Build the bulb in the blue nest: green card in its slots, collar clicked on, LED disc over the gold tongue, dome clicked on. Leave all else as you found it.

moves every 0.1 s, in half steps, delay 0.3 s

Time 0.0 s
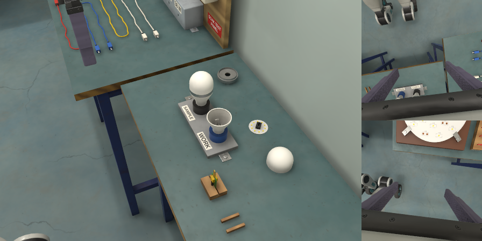C548 R467626228500600500533500406128e400569197 L442606405500600500467500594128e370551422

hold
B504500496
B514500485
B528499470
R502502499 B541498456
L506502498 B551498446
R501502497 B557497439
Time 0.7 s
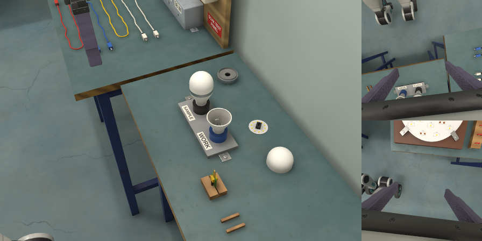C548 R468626226500600500530500405128e400569197 L448606404501600500470500595128e374551423

B560496435
R499502498 B560496435
B557497439
B550498446
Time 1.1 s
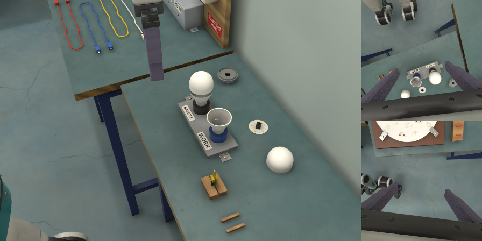C548 R473626212500600500514500401128e401570195 L484606391500600500486500599128e411551422

B540498456
R500498500 B527499470
L496498501 B513499485
R499498503
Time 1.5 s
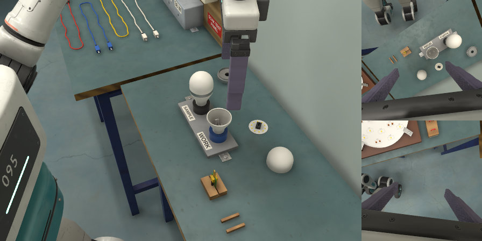C548 R476626197500600500496500400128e401570193 L519606371500600500504500600128e454551414

R499498503
hold
hold
hold
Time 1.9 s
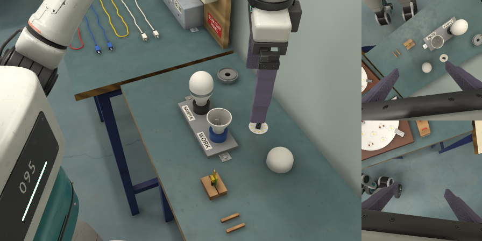C548 R476626194500600500492500400128e402569192 L525606365500600500508500600128e467551410

hold
L497502499500494500500
L497506497500484500500
L491510495500470500500
L487516490500458500460
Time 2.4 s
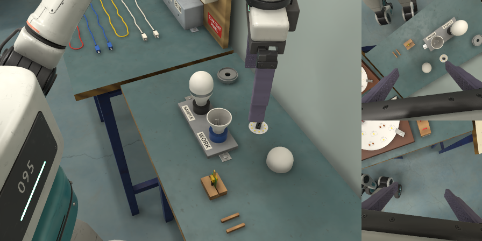C548 R476626194500600500492500400128e402569192 L525606365500600500508500600128e466551410

L482522488500448500460e497502508
L479528485500442500460e496504512
L474534483500438500460e500508515
L471538481500436500460e499506513
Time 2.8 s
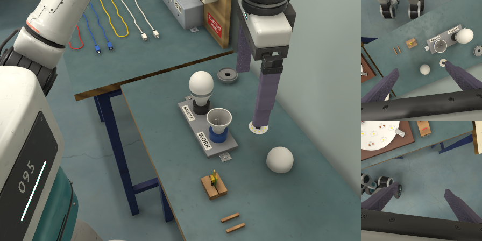C548 R476626194500600500492500400128e402569192 L523608364500600500487500599128e465550411

L470542480498436501460e502510514
L472542479498438501473e499506509
L473542481500438500500e503508507
L476538484500436500500e505508507
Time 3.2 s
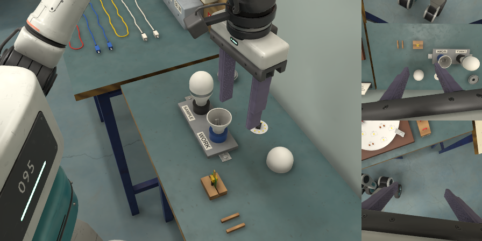C548 R476626194500600500492500400128e402569192 L518616361500600501444500583059e465552413

L480534489498436501500e501500502
L486530491498438501500e501502502
L490524491500438500500e505506502
L494520496500436500500e504504500
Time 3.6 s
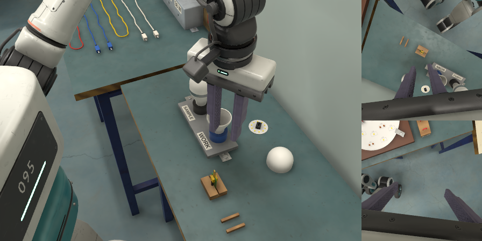C548 R476626194500600500492500400128e402569192 L512625356500600500412500548032e465553415

L497516497500436500500e505508502
L497512499500440500500e503506501
L500508500500450500500e499498498
L500506500500464500500e497492497
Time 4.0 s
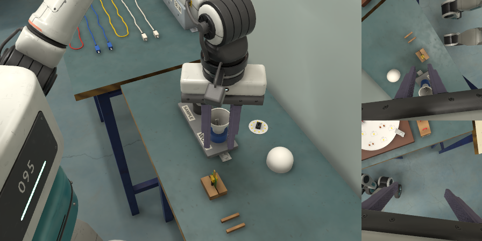C548 R476626194500600500492500400128e402569192 L510630355500600500400500502032e466554415

L500504500500482500500
L500502500
hold
hold
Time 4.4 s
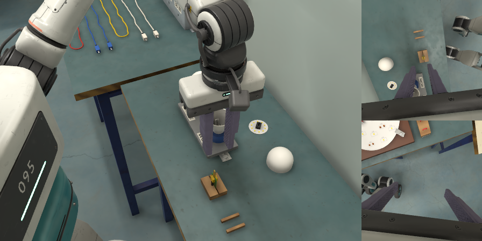C548 R476626194500600500492500400128e402569192 L509632355500600500406500465032e466554415

L499520496e509516507
L498544494e522528511
L496568491498498501500
L495580487
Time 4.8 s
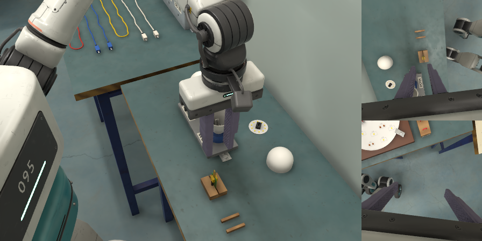C548 R476626194500600500492500400128e402569192 L509633354500600500407500464032e466553415

L496570491
L499544496500500500468
L499520498
hold
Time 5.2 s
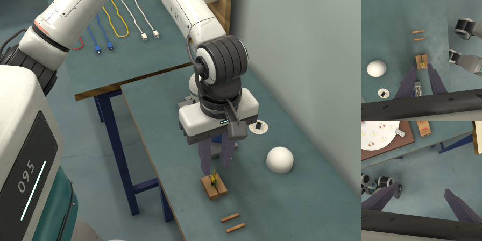C548 R476626194500600500492500400128e402569192 L508648352500600500407500463032e472559415

hold
hold
hold
hold
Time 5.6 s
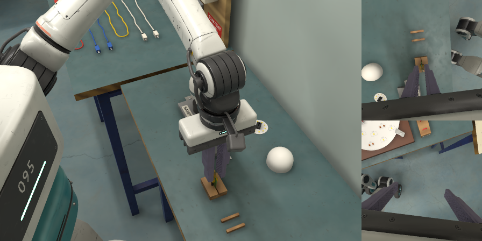C548 R476626194500600500492500400128e402569192 L508652352500600500407500463005e474561414

hold
L501480502
L500458506
L503428523
L505410545e459480532
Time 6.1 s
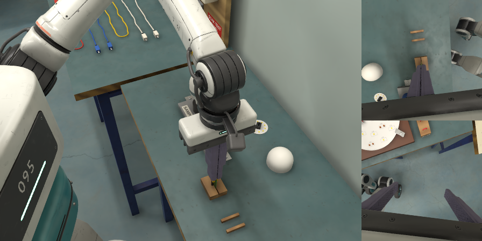C548 R476626194500600500492500400128e402569192 L508652352500600500407500463000e473561415

L512414577500502500500e450490548
L513436602e457518565
L514466611e468540571
L517490605502500499500
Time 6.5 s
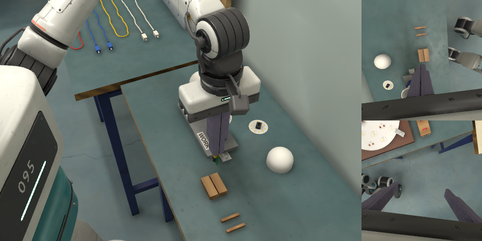C548 R476626194500600500492500400128e402569192 L509635359500600499407500463000e468558419

L512508579
L507516549
L503518523
L500514506
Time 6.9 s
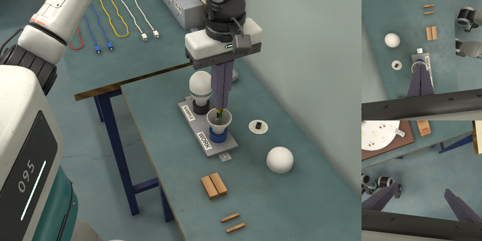C548 R476626194500600500492500400128e402569192 L513629382501600499407500464000e459565434

hold
hold
hold
L500502500
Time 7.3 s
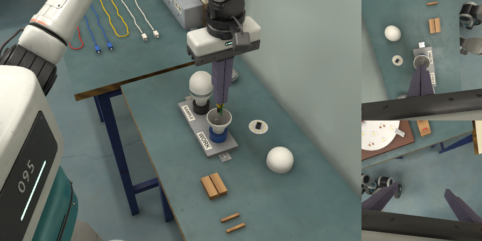C548 R476626194500600500492500400128e402569192 L513632386500600500407500464000e457568437

L500504500
L500508500
L500510500
L500512500
L500512500
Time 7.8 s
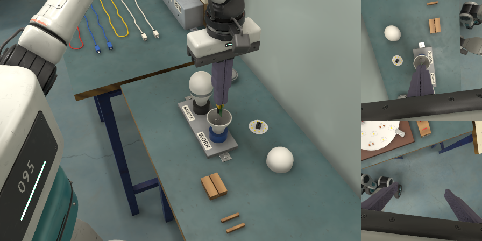C548 R476626194500600500492500400128e402569192 L513632386500600500407500464000e458568437

L500512500
L500512500e505512502
L500512500e506516504
L500510500e504512505
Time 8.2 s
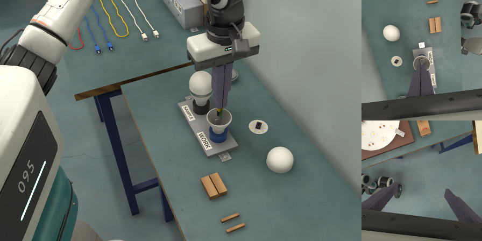C548 R476626194500600500492500400128e402569192 L513635386500600500407500464000e458569438

L500510500e503508503
L500510500
L500512500
L500512500
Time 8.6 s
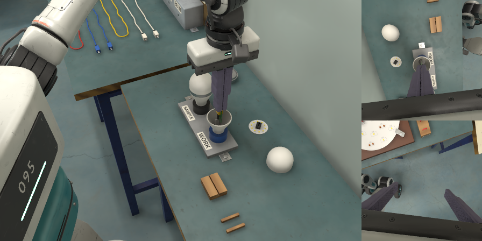C548 R476626194500600500492500400128e402569192 L513637386500600500407500464000e459571438

L500512500
L500512500
L500510500
L500510500
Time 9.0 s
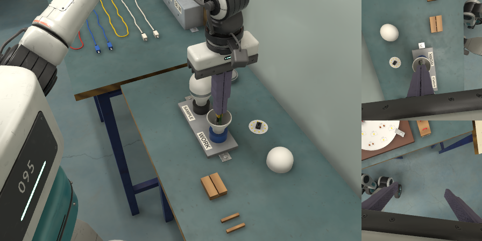C548 R476626194500600500492500400128e402569192 L513640386500600500407500464000e459573439

L500512500
L500512500
L500512500
L500510500
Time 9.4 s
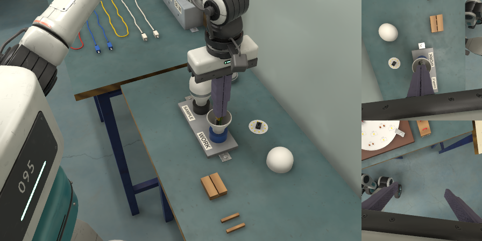C548 R476626194500600500492500400128e402569192 L513642386500600500407500464000e459573439

L499506503
hold
hold
L500502500
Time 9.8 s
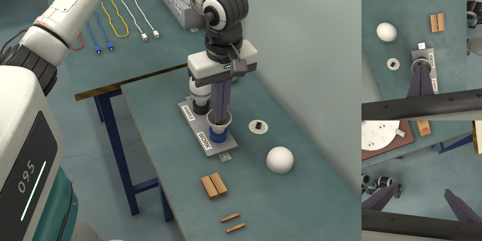C548 R476626194500600500492500400128e402569192 L513645386500600500407500464000e460574439

L500502500500500500518
hold
hold
hold
hold
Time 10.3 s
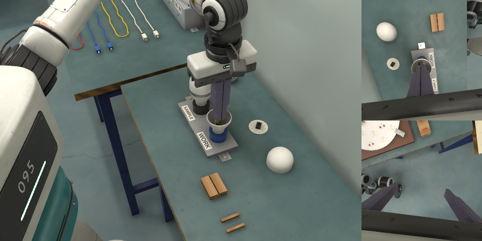C548 R476626194500600500492500400128e402569192 L513645386501600500407500464000e460575440

hold
hold
hold
L500484500
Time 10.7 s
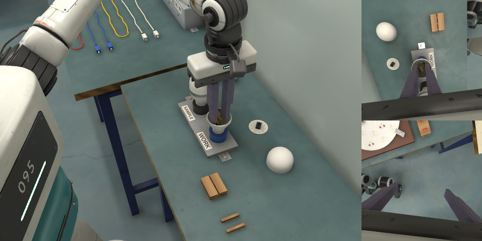C548 R476626194500600500492500400128e402569192 L513645386501600500407500464018e460575440

L501464504
L505438517
L507422534501500502540e485480500
L511430560501500502540e479488506
L516450584502500499540e476504516
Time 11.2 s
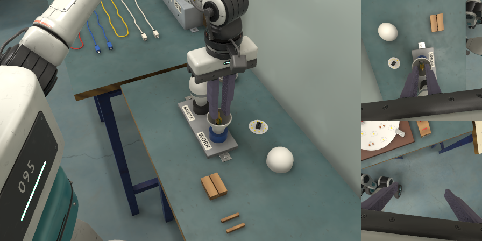C548 R476626194500600500492500400128e402569192 L513641387501600500407501464018e459574440

L521482606502500499540e476520525
L521508617501500502540e478528526
L521530617501500502534e482532525
L521546612502500499500
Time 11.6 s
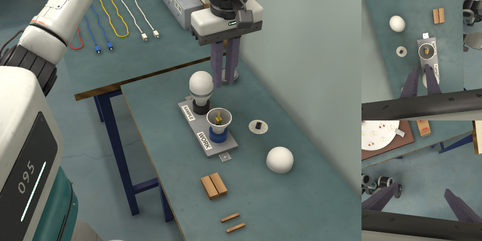C548 R476626194500600500492500400128e402569192 L516627399500600500407500464024e455572441

L520562604
L519574596
L516580578
L512580556
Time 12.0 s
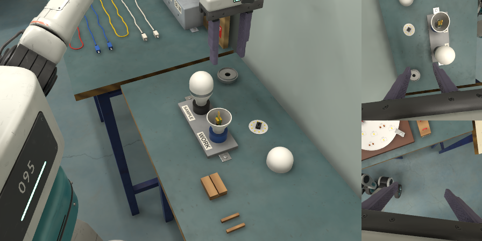C548 R476626194500600500492500400128e402569192 L520632424500600499407500464070e450579447

L506566532e499532509
L503546514502500499500e499528507
L501526504e501518504
L502514499
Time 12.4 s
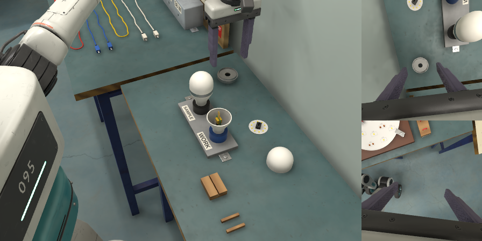C548 R476626194500600500492500400128e402569192 L524649441500600500407500464080e449587450

L500506500
hold
hold
hold
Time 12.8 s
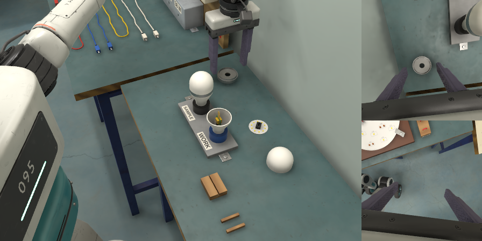C548 R476626194500600500492500400128e402569192 L524656443500600500407500464080e449591451

L499514498
L499530498
L499534498
L499528498500500500462
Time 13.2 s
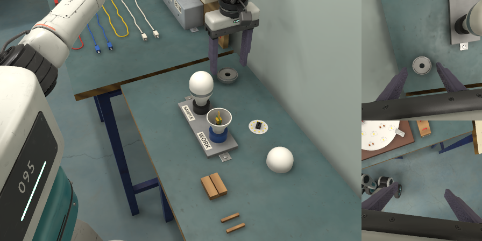C548 R476626194500600500492500400128e402569192 L524656443500600501407500464080e449591451

L502516499
hold
hold
hold
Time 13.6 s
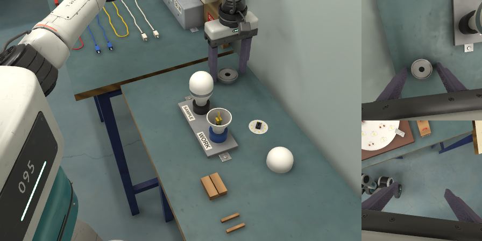C548 R476626194500600500492500400128e402569192 L524663442500600501407500464080e449593451

hold
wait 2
L499480498
L498456494
L496426480
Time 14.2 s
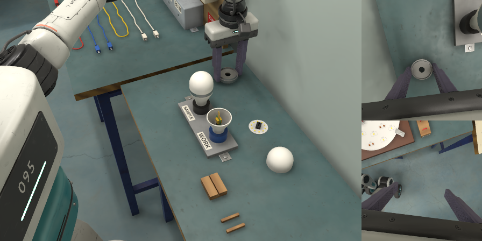C548 R476626194500600500492500400128e402569192 L524663442500600501407500464057e449593451

L493402462
L487396436
L484406416e513460484
L480424396e516458481
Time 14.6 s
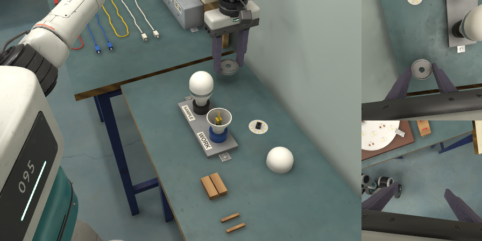C548 R476626194500600500492500400128e402569192 L523651439501600500407501464057e449591451

L477442384e521458477
L476462376e524464473
L477480373e530466468
L478504380496500501500e529474471
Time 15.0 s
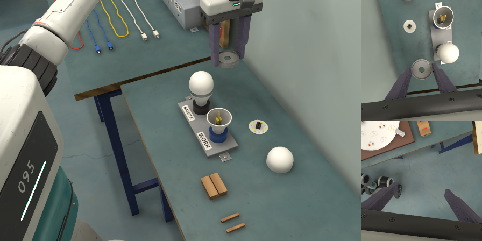C548 R476626194500600500492500400128e402569192 L520632420501600501407501464057e451583448

L479524394
L486538428
L494542464
L499532487
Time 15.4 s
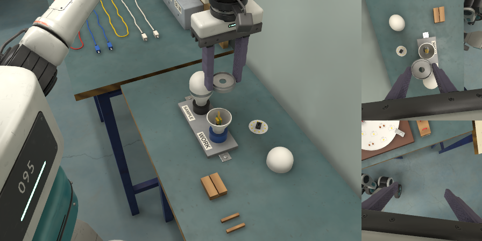C548 R476626194500600500492500400128e402569192 L514629394500600501407500464057e457576442

L501518497
hold
L500502500
hold
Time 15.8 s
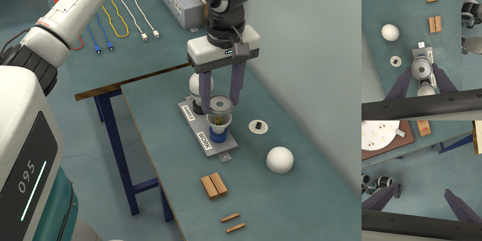C548 R476626194500600500492500400128e402569192 L513636386500600500407500464057e461576439

hold
L500508500
L500518500
L500522500
L500522500
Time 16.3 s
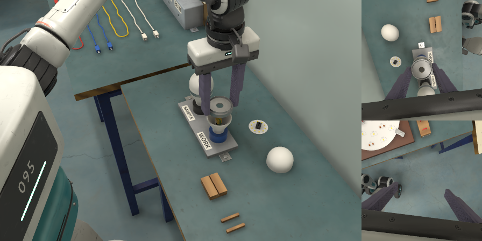C548 R476626194500600500492500400128e402569192 L513637386500600500407500464057e461577440

L500518500
L501514502
L501510502
L500510500
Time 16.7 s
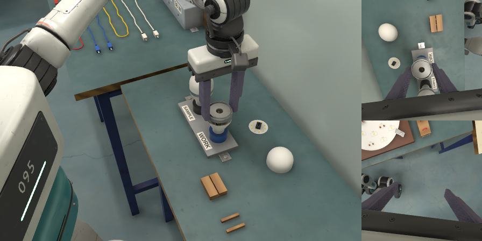C548 R476626194500600500492500400128e402569192 L513642386500600500407500464057e461578440

L499510498
L500512500
L500518500
L500522500
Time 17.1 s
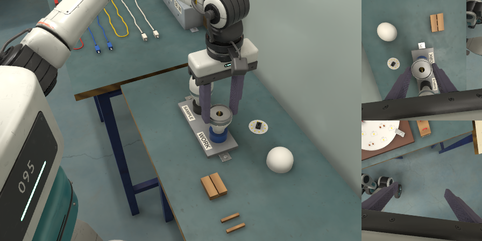C548 R476626194500600500492500400128e402569192 L513644386500600500407500464057e461579441

L500526500
hold
L499526503
hold
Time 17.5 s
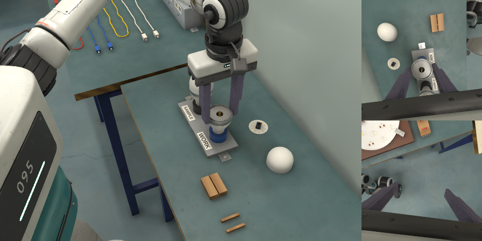C548 R476626194500600500492500400128e402569192 L513644386501600500407501464057e461579441

hold
L498530501
L498534501
L497536503
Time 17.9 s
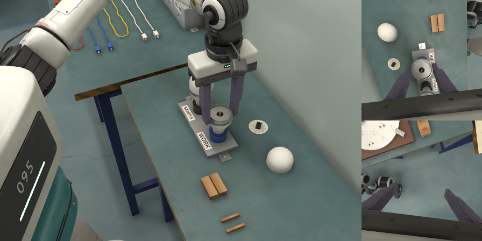C548 R476626194500600500492500400128e402569192 L513644386501600500407501464057e461580441

L500538504
L500540504e501506502
Le499504503
L500540504
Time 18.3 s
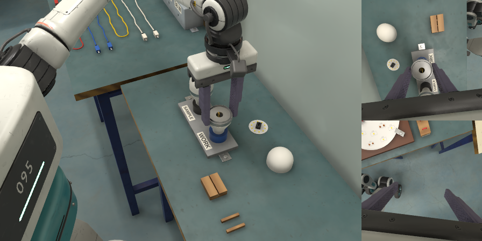C548 R476626194500600500492500400128e402569192 L513645386501600499407500464057e461580441

hold
hold
L501532504
L501522504
L501512504
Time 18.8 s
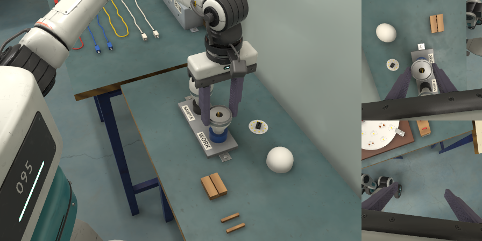C548 R476626194500600500492500400128e402569192 L513645385500600499407500464057e461579441

L501506504502500499510
L501504504
hold
hold
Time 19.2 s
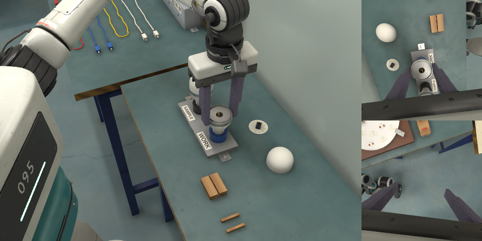C548 R476626194500600500492500400128e402569192 L513645386500600499407499464057e461579440

hold
hold
hold
hold
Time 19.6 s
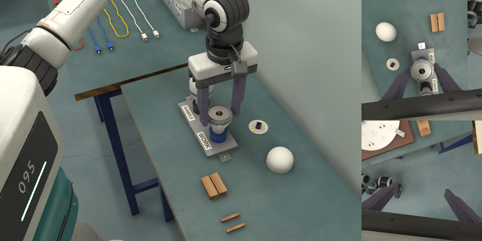C548 R476626194500600500492500400128e402569192 L513645386500600500407500464067e461579441

hold
L500494500
L498486501
L498480501
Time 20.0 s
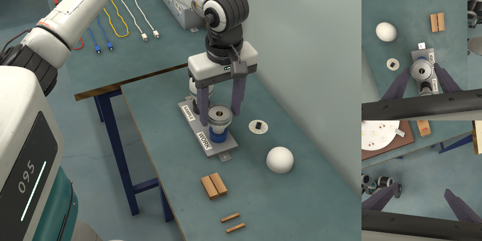C548 R476626194500600500492500400128e402569192 L513645386500600500407500464067e461579441

L500478500
L500482500
L500486500
hold
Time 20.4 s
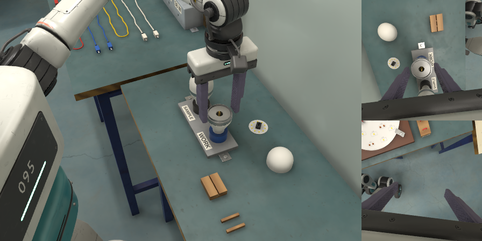C548 R476626194500600500492500400128e402569192 L513642386500600500407500464067e461578441

hold
L500500500500500500460
L500500500500500500460
L500500500500500500460
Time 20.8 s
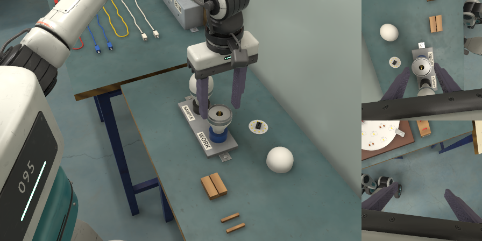C548 R476626194500600500492500400128e402569192 L513639386500600500407500464067e461578440

hold
hold
L500502500500500500465
hold
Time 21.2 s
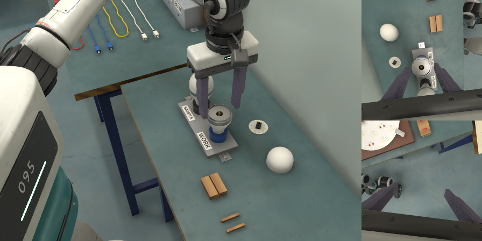C548 R476626194500600500492500400128e402569192 L513639386500600500407500464061e461577440

hold
L500500500
hold
hold
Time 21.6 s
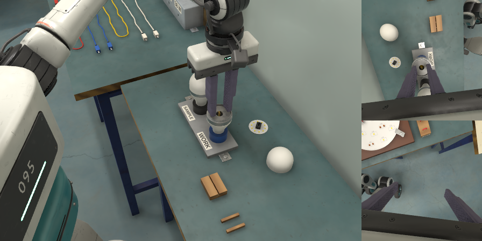C548 R476626194500600500492500400128e402569192 L513639386500600500407500464025e461578440

L500510500
L500518500
L500520500
L500518500
L498520501
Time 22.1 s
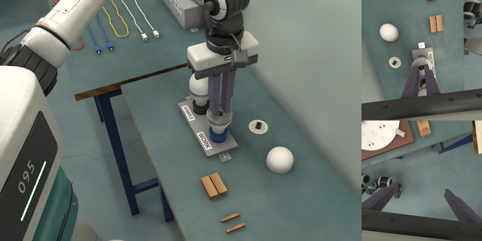C548 R476626194500600500492500400128e402569192 L513640386500600500407500464015e461578440

L498526501
L498532501
L499536503
L501536502
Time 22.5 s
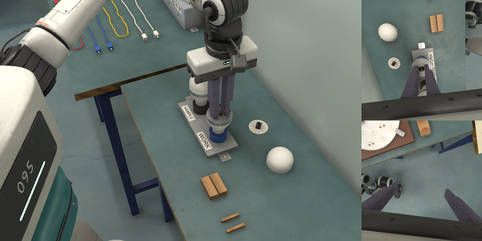C548 R476626194500600500492500400128e402569192 L513642386501600500407501464015e461579441

L501538502
hold
hold
hold
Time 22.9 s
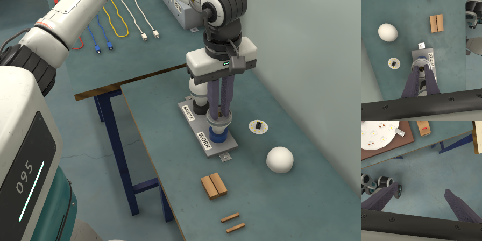C548 R476626194500600500492500400128e402569192 L513642386501600500407501464015e461579441

hold
L499520503e498498501
L500500504
L501486504499504503500
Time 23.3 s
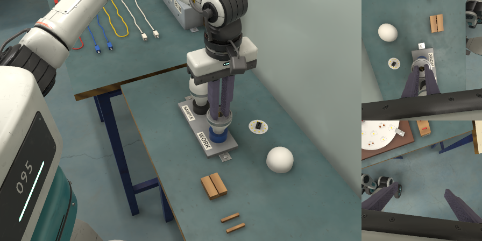C548 R476626194500600500492500400128e402569192 L513642386501600500407501464015e461579440

L505470502498510501500
L517458506500520500500
L532460511500528500521
L555482519500536500500
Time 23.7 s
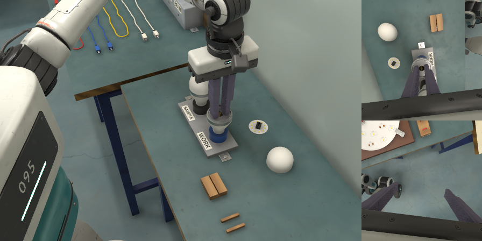C548 R476626194500600500492500400128e402569192 L513641386499600500406499465015e461578440

L571514526500540500500
L578548529500542500500
L576572528500544500500e537528479
L561582523499544498500e530528484
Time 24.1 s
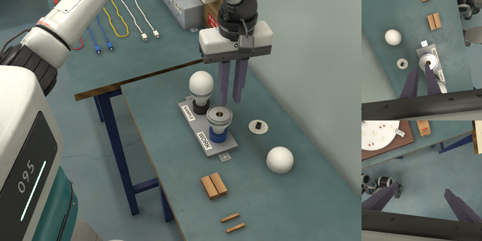C548 R476626194500600500492500400128e402569192 L520634389499600500401499484029e464576437

L543580515499542498500
L523562508499534498500
L510542503499524498500
L501524502501512497500
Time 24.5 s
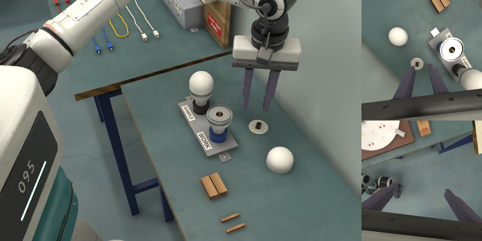C548 R476626194500600500492500400128e402569192 L536647394498600499401498517036e472581432

L500512500502504499500
L500504500
L500502500
hold
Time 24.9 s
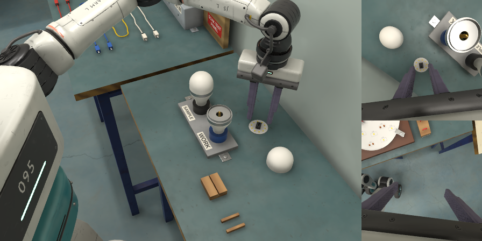C548 R476626194500600500492500400128e402569192 L539658396499600500406499535036e474586432

hold
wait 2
L499510498
L500522496500502500500
L501526497
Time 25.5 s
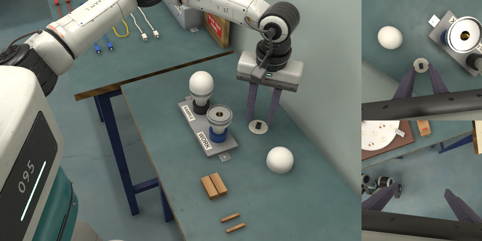C548 R476626194500600500492500400128e402569192 L539658396499600500406499535036e474586432

L502520499500500500471
L500512500
hold
hold
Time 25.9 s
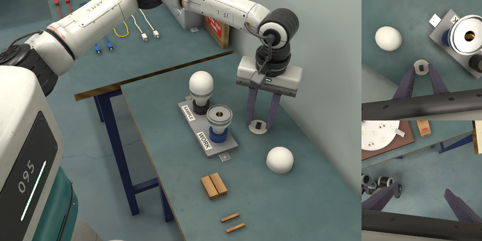C548 R476626194500600500492500400128e402569192 L539662395498600500407499536036e475587432

hold
hold
hold
hold
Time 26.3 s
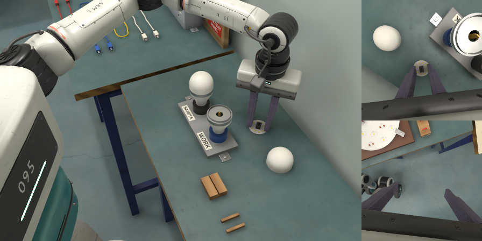C548 R476626194500600500492500400128e402569192 L539663395498600500407498536019e475588432

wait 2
L500482500500494500500
L497460499499486498500
L485428495499474498500
L470404489500464500500e475458508
L445398481500454500500e468450511
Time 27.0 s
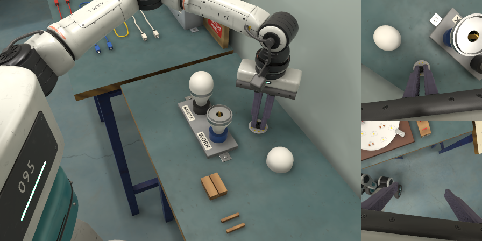C548 R476626194500600500492500400128e402569192 L539662395498600500406499534011e475588432

L425408474500448500500
L413434472500446500500
L415464472499446503500
L436496476499456503500
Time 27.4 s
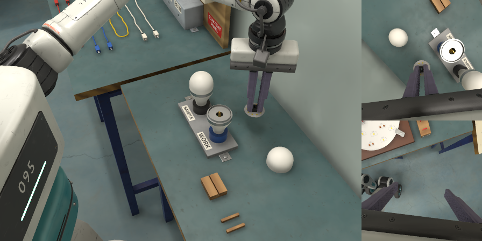C548 R476626194500600500492500400128e402569192 L532643393500600499400500509011e469579434

L462516485501468502500
L483520494501482502500
L495514498
L500508500
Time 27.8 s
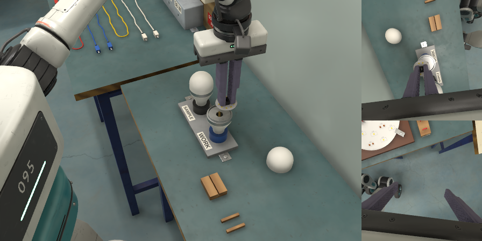C548 R476626194500600500492500400128e402569192 L515634387501600500404501471011e461576439

L500504500
hold
hold
hold
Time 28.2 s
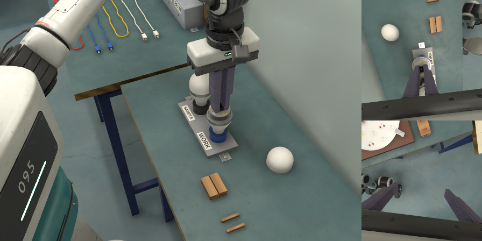C548 R476626194500600500492500400128e402569192 L513637386500600500407500463011e461577440

hold
L500504500
L500506500
L500508500
L500508500
L500510500
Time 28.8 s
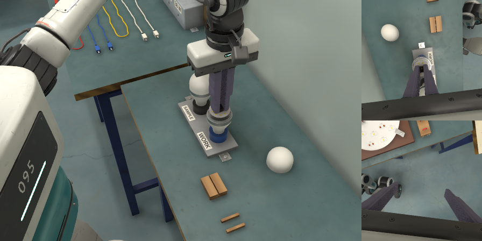C548 R476626194500600500492500400128e402569192 L513638386500600500407500464011e461577440

L500512500
L500512500
hold
hold
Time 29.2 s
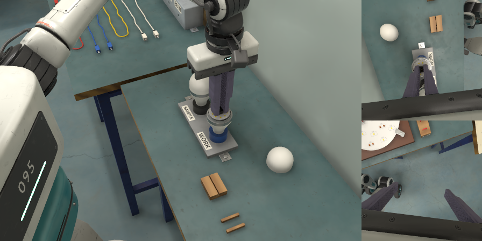C548 R476626194500600500492500400128e402569192 L513640386500600500407500464011e461578440

L502502499500500500510
L502502499500500500505
hold
hold
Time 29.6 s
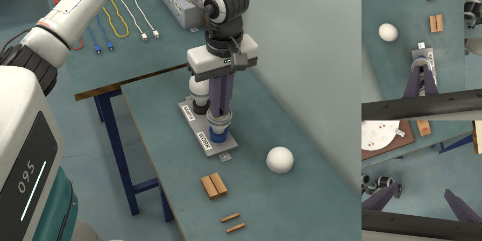C548 R476626194500600500492500400128e402569192 L513641386500600500407500464011e461578440

hold
hold
hold
hold
L502484499
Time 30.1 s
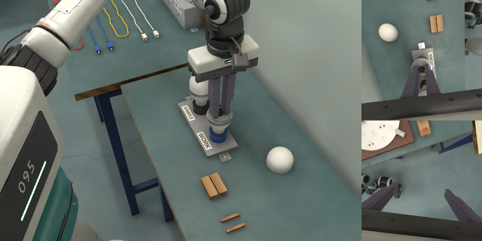C548 R476626194500600500492500400128e402569192 L513641386500600500407500464016e461578440

L506468498
L520460490e511476480
L539462478500500500540e524470464
L564480466500500500540
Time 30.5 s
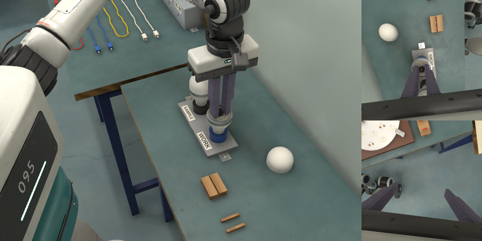C548 R476626194500600500492500400128e402569192 L513640386500600500407500464016e461578440

L583506456500500500540
L594530449500500500540
L592546450500500500540
L582556456501500497540
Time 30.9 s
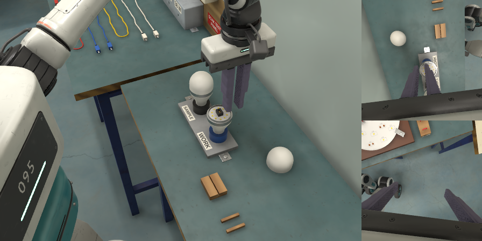C548 R476626194500600500492500400128e402569192 L522633381500600500407500464016e467573433

L566556467501500497524
L541546479
L522536489
L509522496
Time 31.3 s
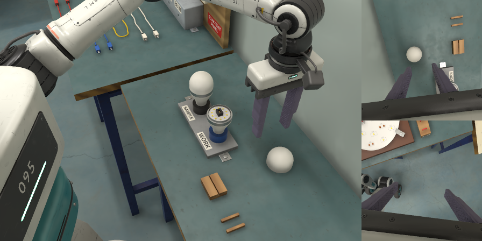C548 R476626194500600500492500400128e402569192 L541642371499600500407499463056e481576416

L502512499e500498500
L500506500499500498500
hold
hold
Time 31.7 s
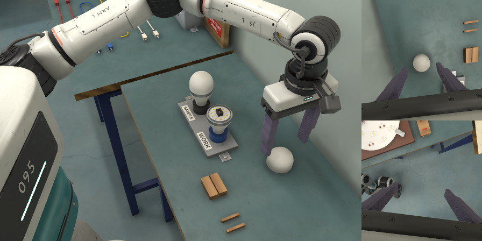C548 R476626194500600500492500400128e402569192 L547649368499600500407500463080e486580411

hold
L500512500
L500528500
L500546500
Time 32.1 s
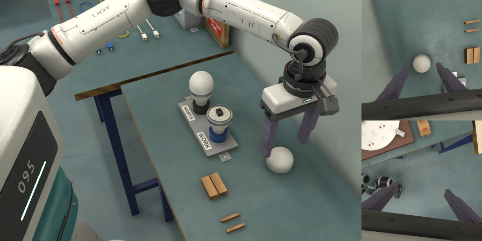C548 R476626194500600500492500400128e402569192 L547650368500600500407500463080e485580411

L500556500
L500548500
L499530503500500500474
L500512500
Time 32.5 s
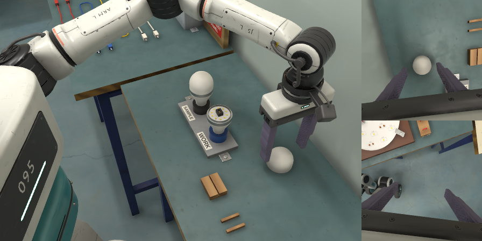C548 R476626194500600500492500400128e402569192 L547656368500600500407500463080e486582412

L500504500
hold
hold
hold
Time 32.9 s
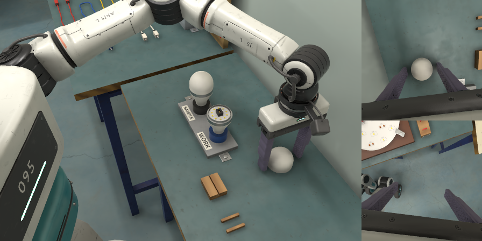C548 R476626194500600500492500400128e402569192 L547663368500600500407500463080e487585412

hold
hold
hold
hold
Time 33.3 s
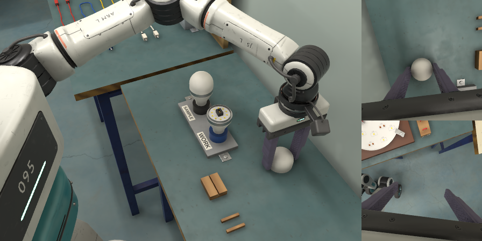C548 R476626194500600500492500400128e402569192 L547663368500600500407500464057e487585412

L498484501
L494466502
L480438510
L463418519
L442412532e455454548
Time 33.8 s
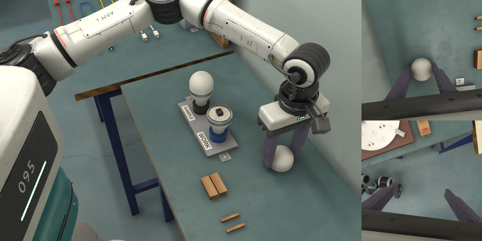C548 R476626194500600500492500400128e402569192 L546661368500600500407500463056e487585412

L426420541e443458557
L415430545
L409442547
L415460545
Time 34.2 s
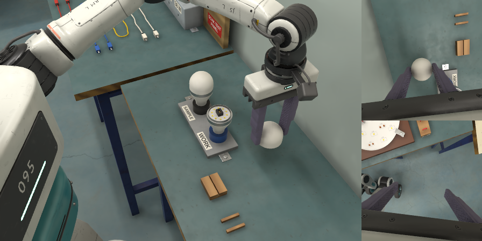C548 R476626194500600500492500400128e402569192 L537644373501600500407501464056e480577420

L427478538
L450498526
L472512516
L488516507
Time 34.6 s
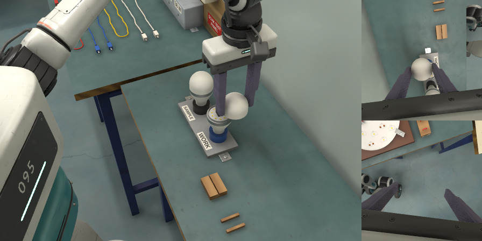C548 R476626194500600500492500400128e402569192 L518633383501600500407501464056e466574434

L496512501
L500506500501500502500
hold
hold
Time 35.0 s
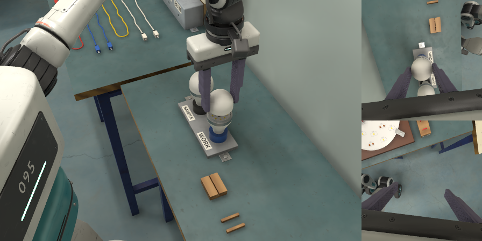C548 R476626194500600500492500400128e402569192 L513635386501600500407500464056e460576440

L500508500502500495500
L497514499504500490500
L497516499506500487500
L497514499504500488500
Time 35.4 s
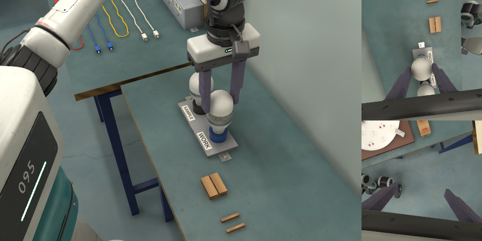C548 R476626194500600500492500400128e402569192 L513635386500600500407500463056e461576439

L497512499501500493500e491498506
L500510500
L504504500
L508502503499500503500
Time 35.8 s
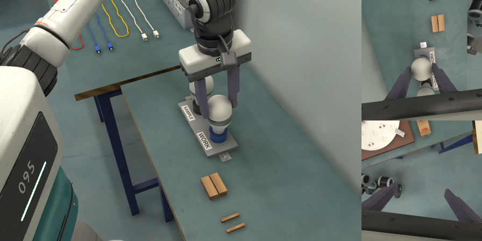C548 R476626194500600500492500400128e402569192 L512639386509600504407510464056e459577441

L505502502497500508500
L503504501496500510500
L502504499496500510500
L500504500497500510500
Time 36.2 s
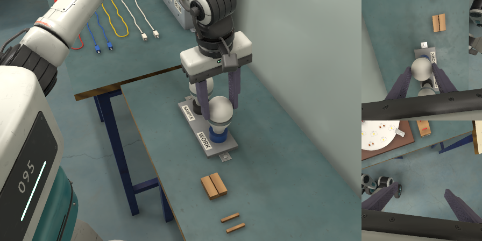C548 R476626194500600500492500400128e402569192 L513640386508600503407509464056e459577441

L497504499498500505500
L497504499
hold
hold
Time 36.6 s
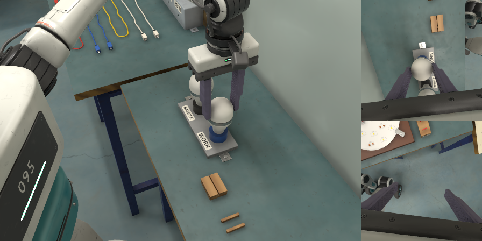C548 R476626194500600500492500400128e402569192 L513640386500600500407500463056e461577440

L500502500500500500510
hold
hold
hold
hold
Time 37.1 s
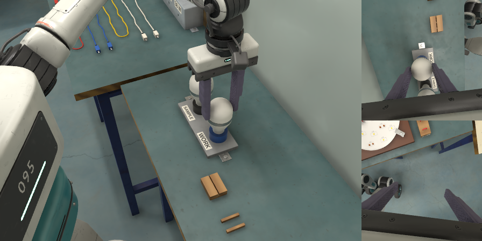C548 R476626194500600500492500400128e402569192 L513641386500600500407500464056e461577440

hold
L500490500
L498478501
L500464500
L500460500500500500476
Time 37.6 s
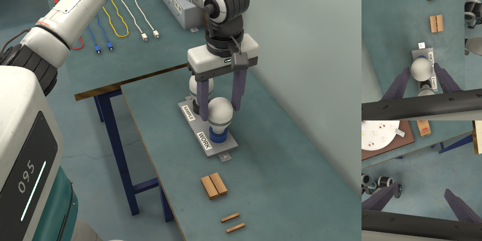C548 R476626194500600500492500400128e402569192 L513641386500600500407500464066e461578440

L500464500
L500474500
L500486500
hold
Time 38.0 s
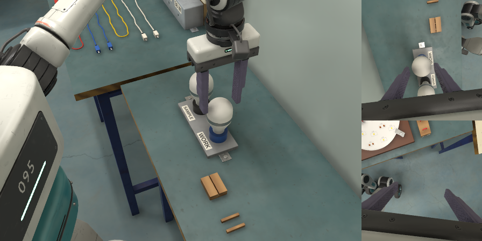C548 R476626194500600500492500400128e402569192 L513634386500600500407500463066e460576440

hold
L500500500500500500470
hold
hold
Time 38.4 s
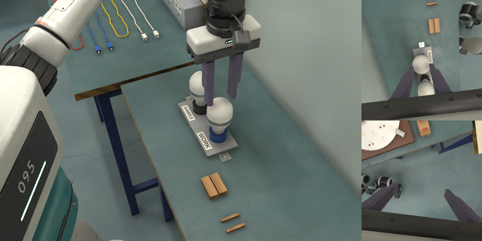C548 R476626194500600500492500400128e402569192 L513631386500600500407500464042e460574439

hold
L500502500
L500506500
L500510500
L500514500
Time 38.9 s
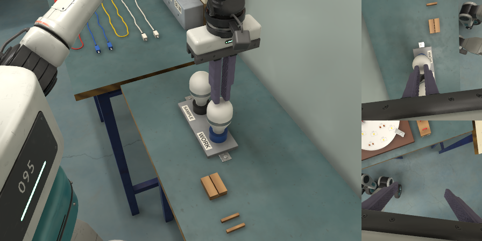C548 R476626194500600500492500400128e402569192 L513631386500600500407500464012e460574439

L500516500
L500520500
L501526502
L499530503
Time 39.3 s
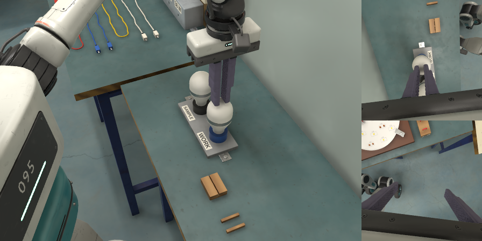C548 R476626194500600500492500400128e402569192 L513632386501600500407500463012e461575439

L499534503e500502500
L499536503e500502500
Le503512503
L499538503
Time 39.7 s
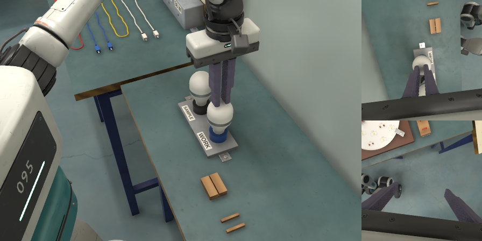C548 R476626194500600500492500400128e402569192 L513632386502600500407502464012e460576440

hold
hold
L500520504
L497500503500500504540
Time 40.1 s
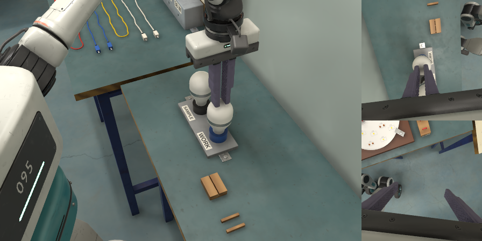C548 R476626194500600500492500400128e402569192 L513632386502600500407502464012e460575439

L490466502501500502540
L476432499500500500540e487472494
L442426495500500500540e469474508
L412444496500500500540e459488521
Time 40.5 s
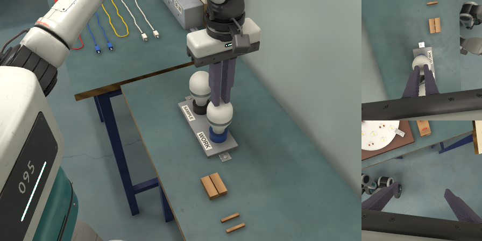C548 R476626194500600500492500400128e402570192 L513632386500600500407500463013e460575439

L402466498501500502540e457500526
L410482497501500502540e462506524
L434494496501500502525e474506517
L460498497
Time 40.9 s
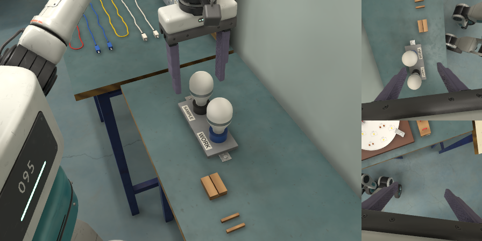C548 R476626194500600500492500400128e402569192 L499618386501600500407501463094e454571441

L480500499499500503500
hold
hold
hold
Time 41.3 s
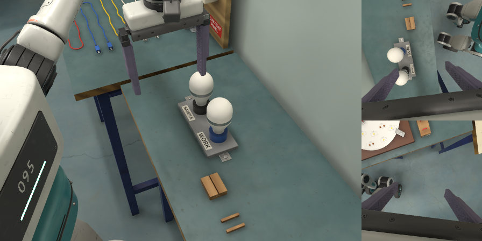C548 R476626194500600500492500400128e402569192 L486616385501600500407501464128e448572445

hold
hold
hold
hold
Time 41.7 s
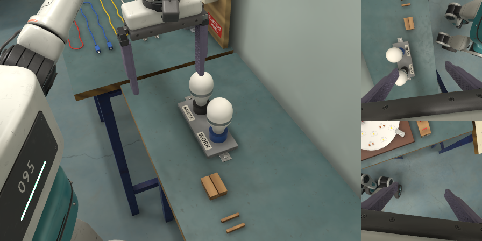C548 R476626194500600500492500400128e402569192 L486616385500600500407500464128e448572445

hold
hold
hold
hold
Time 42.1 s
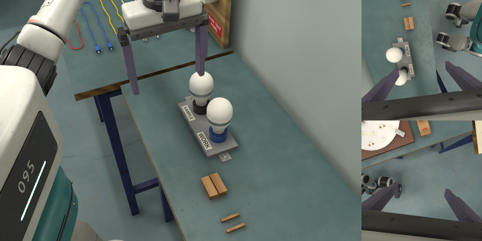C548 R476626194500600500492500400128e402569192 L486616385500600500407500464128e448572445

hold
hold
hold
hold
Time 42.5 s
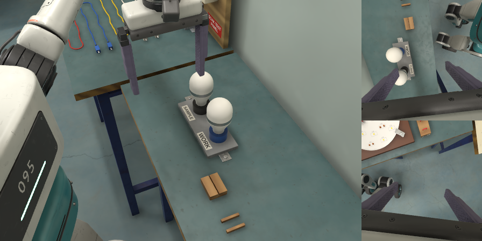C548 R476626194500600500492500400128e402569192 L486616385500600500407500464128e448572445

done
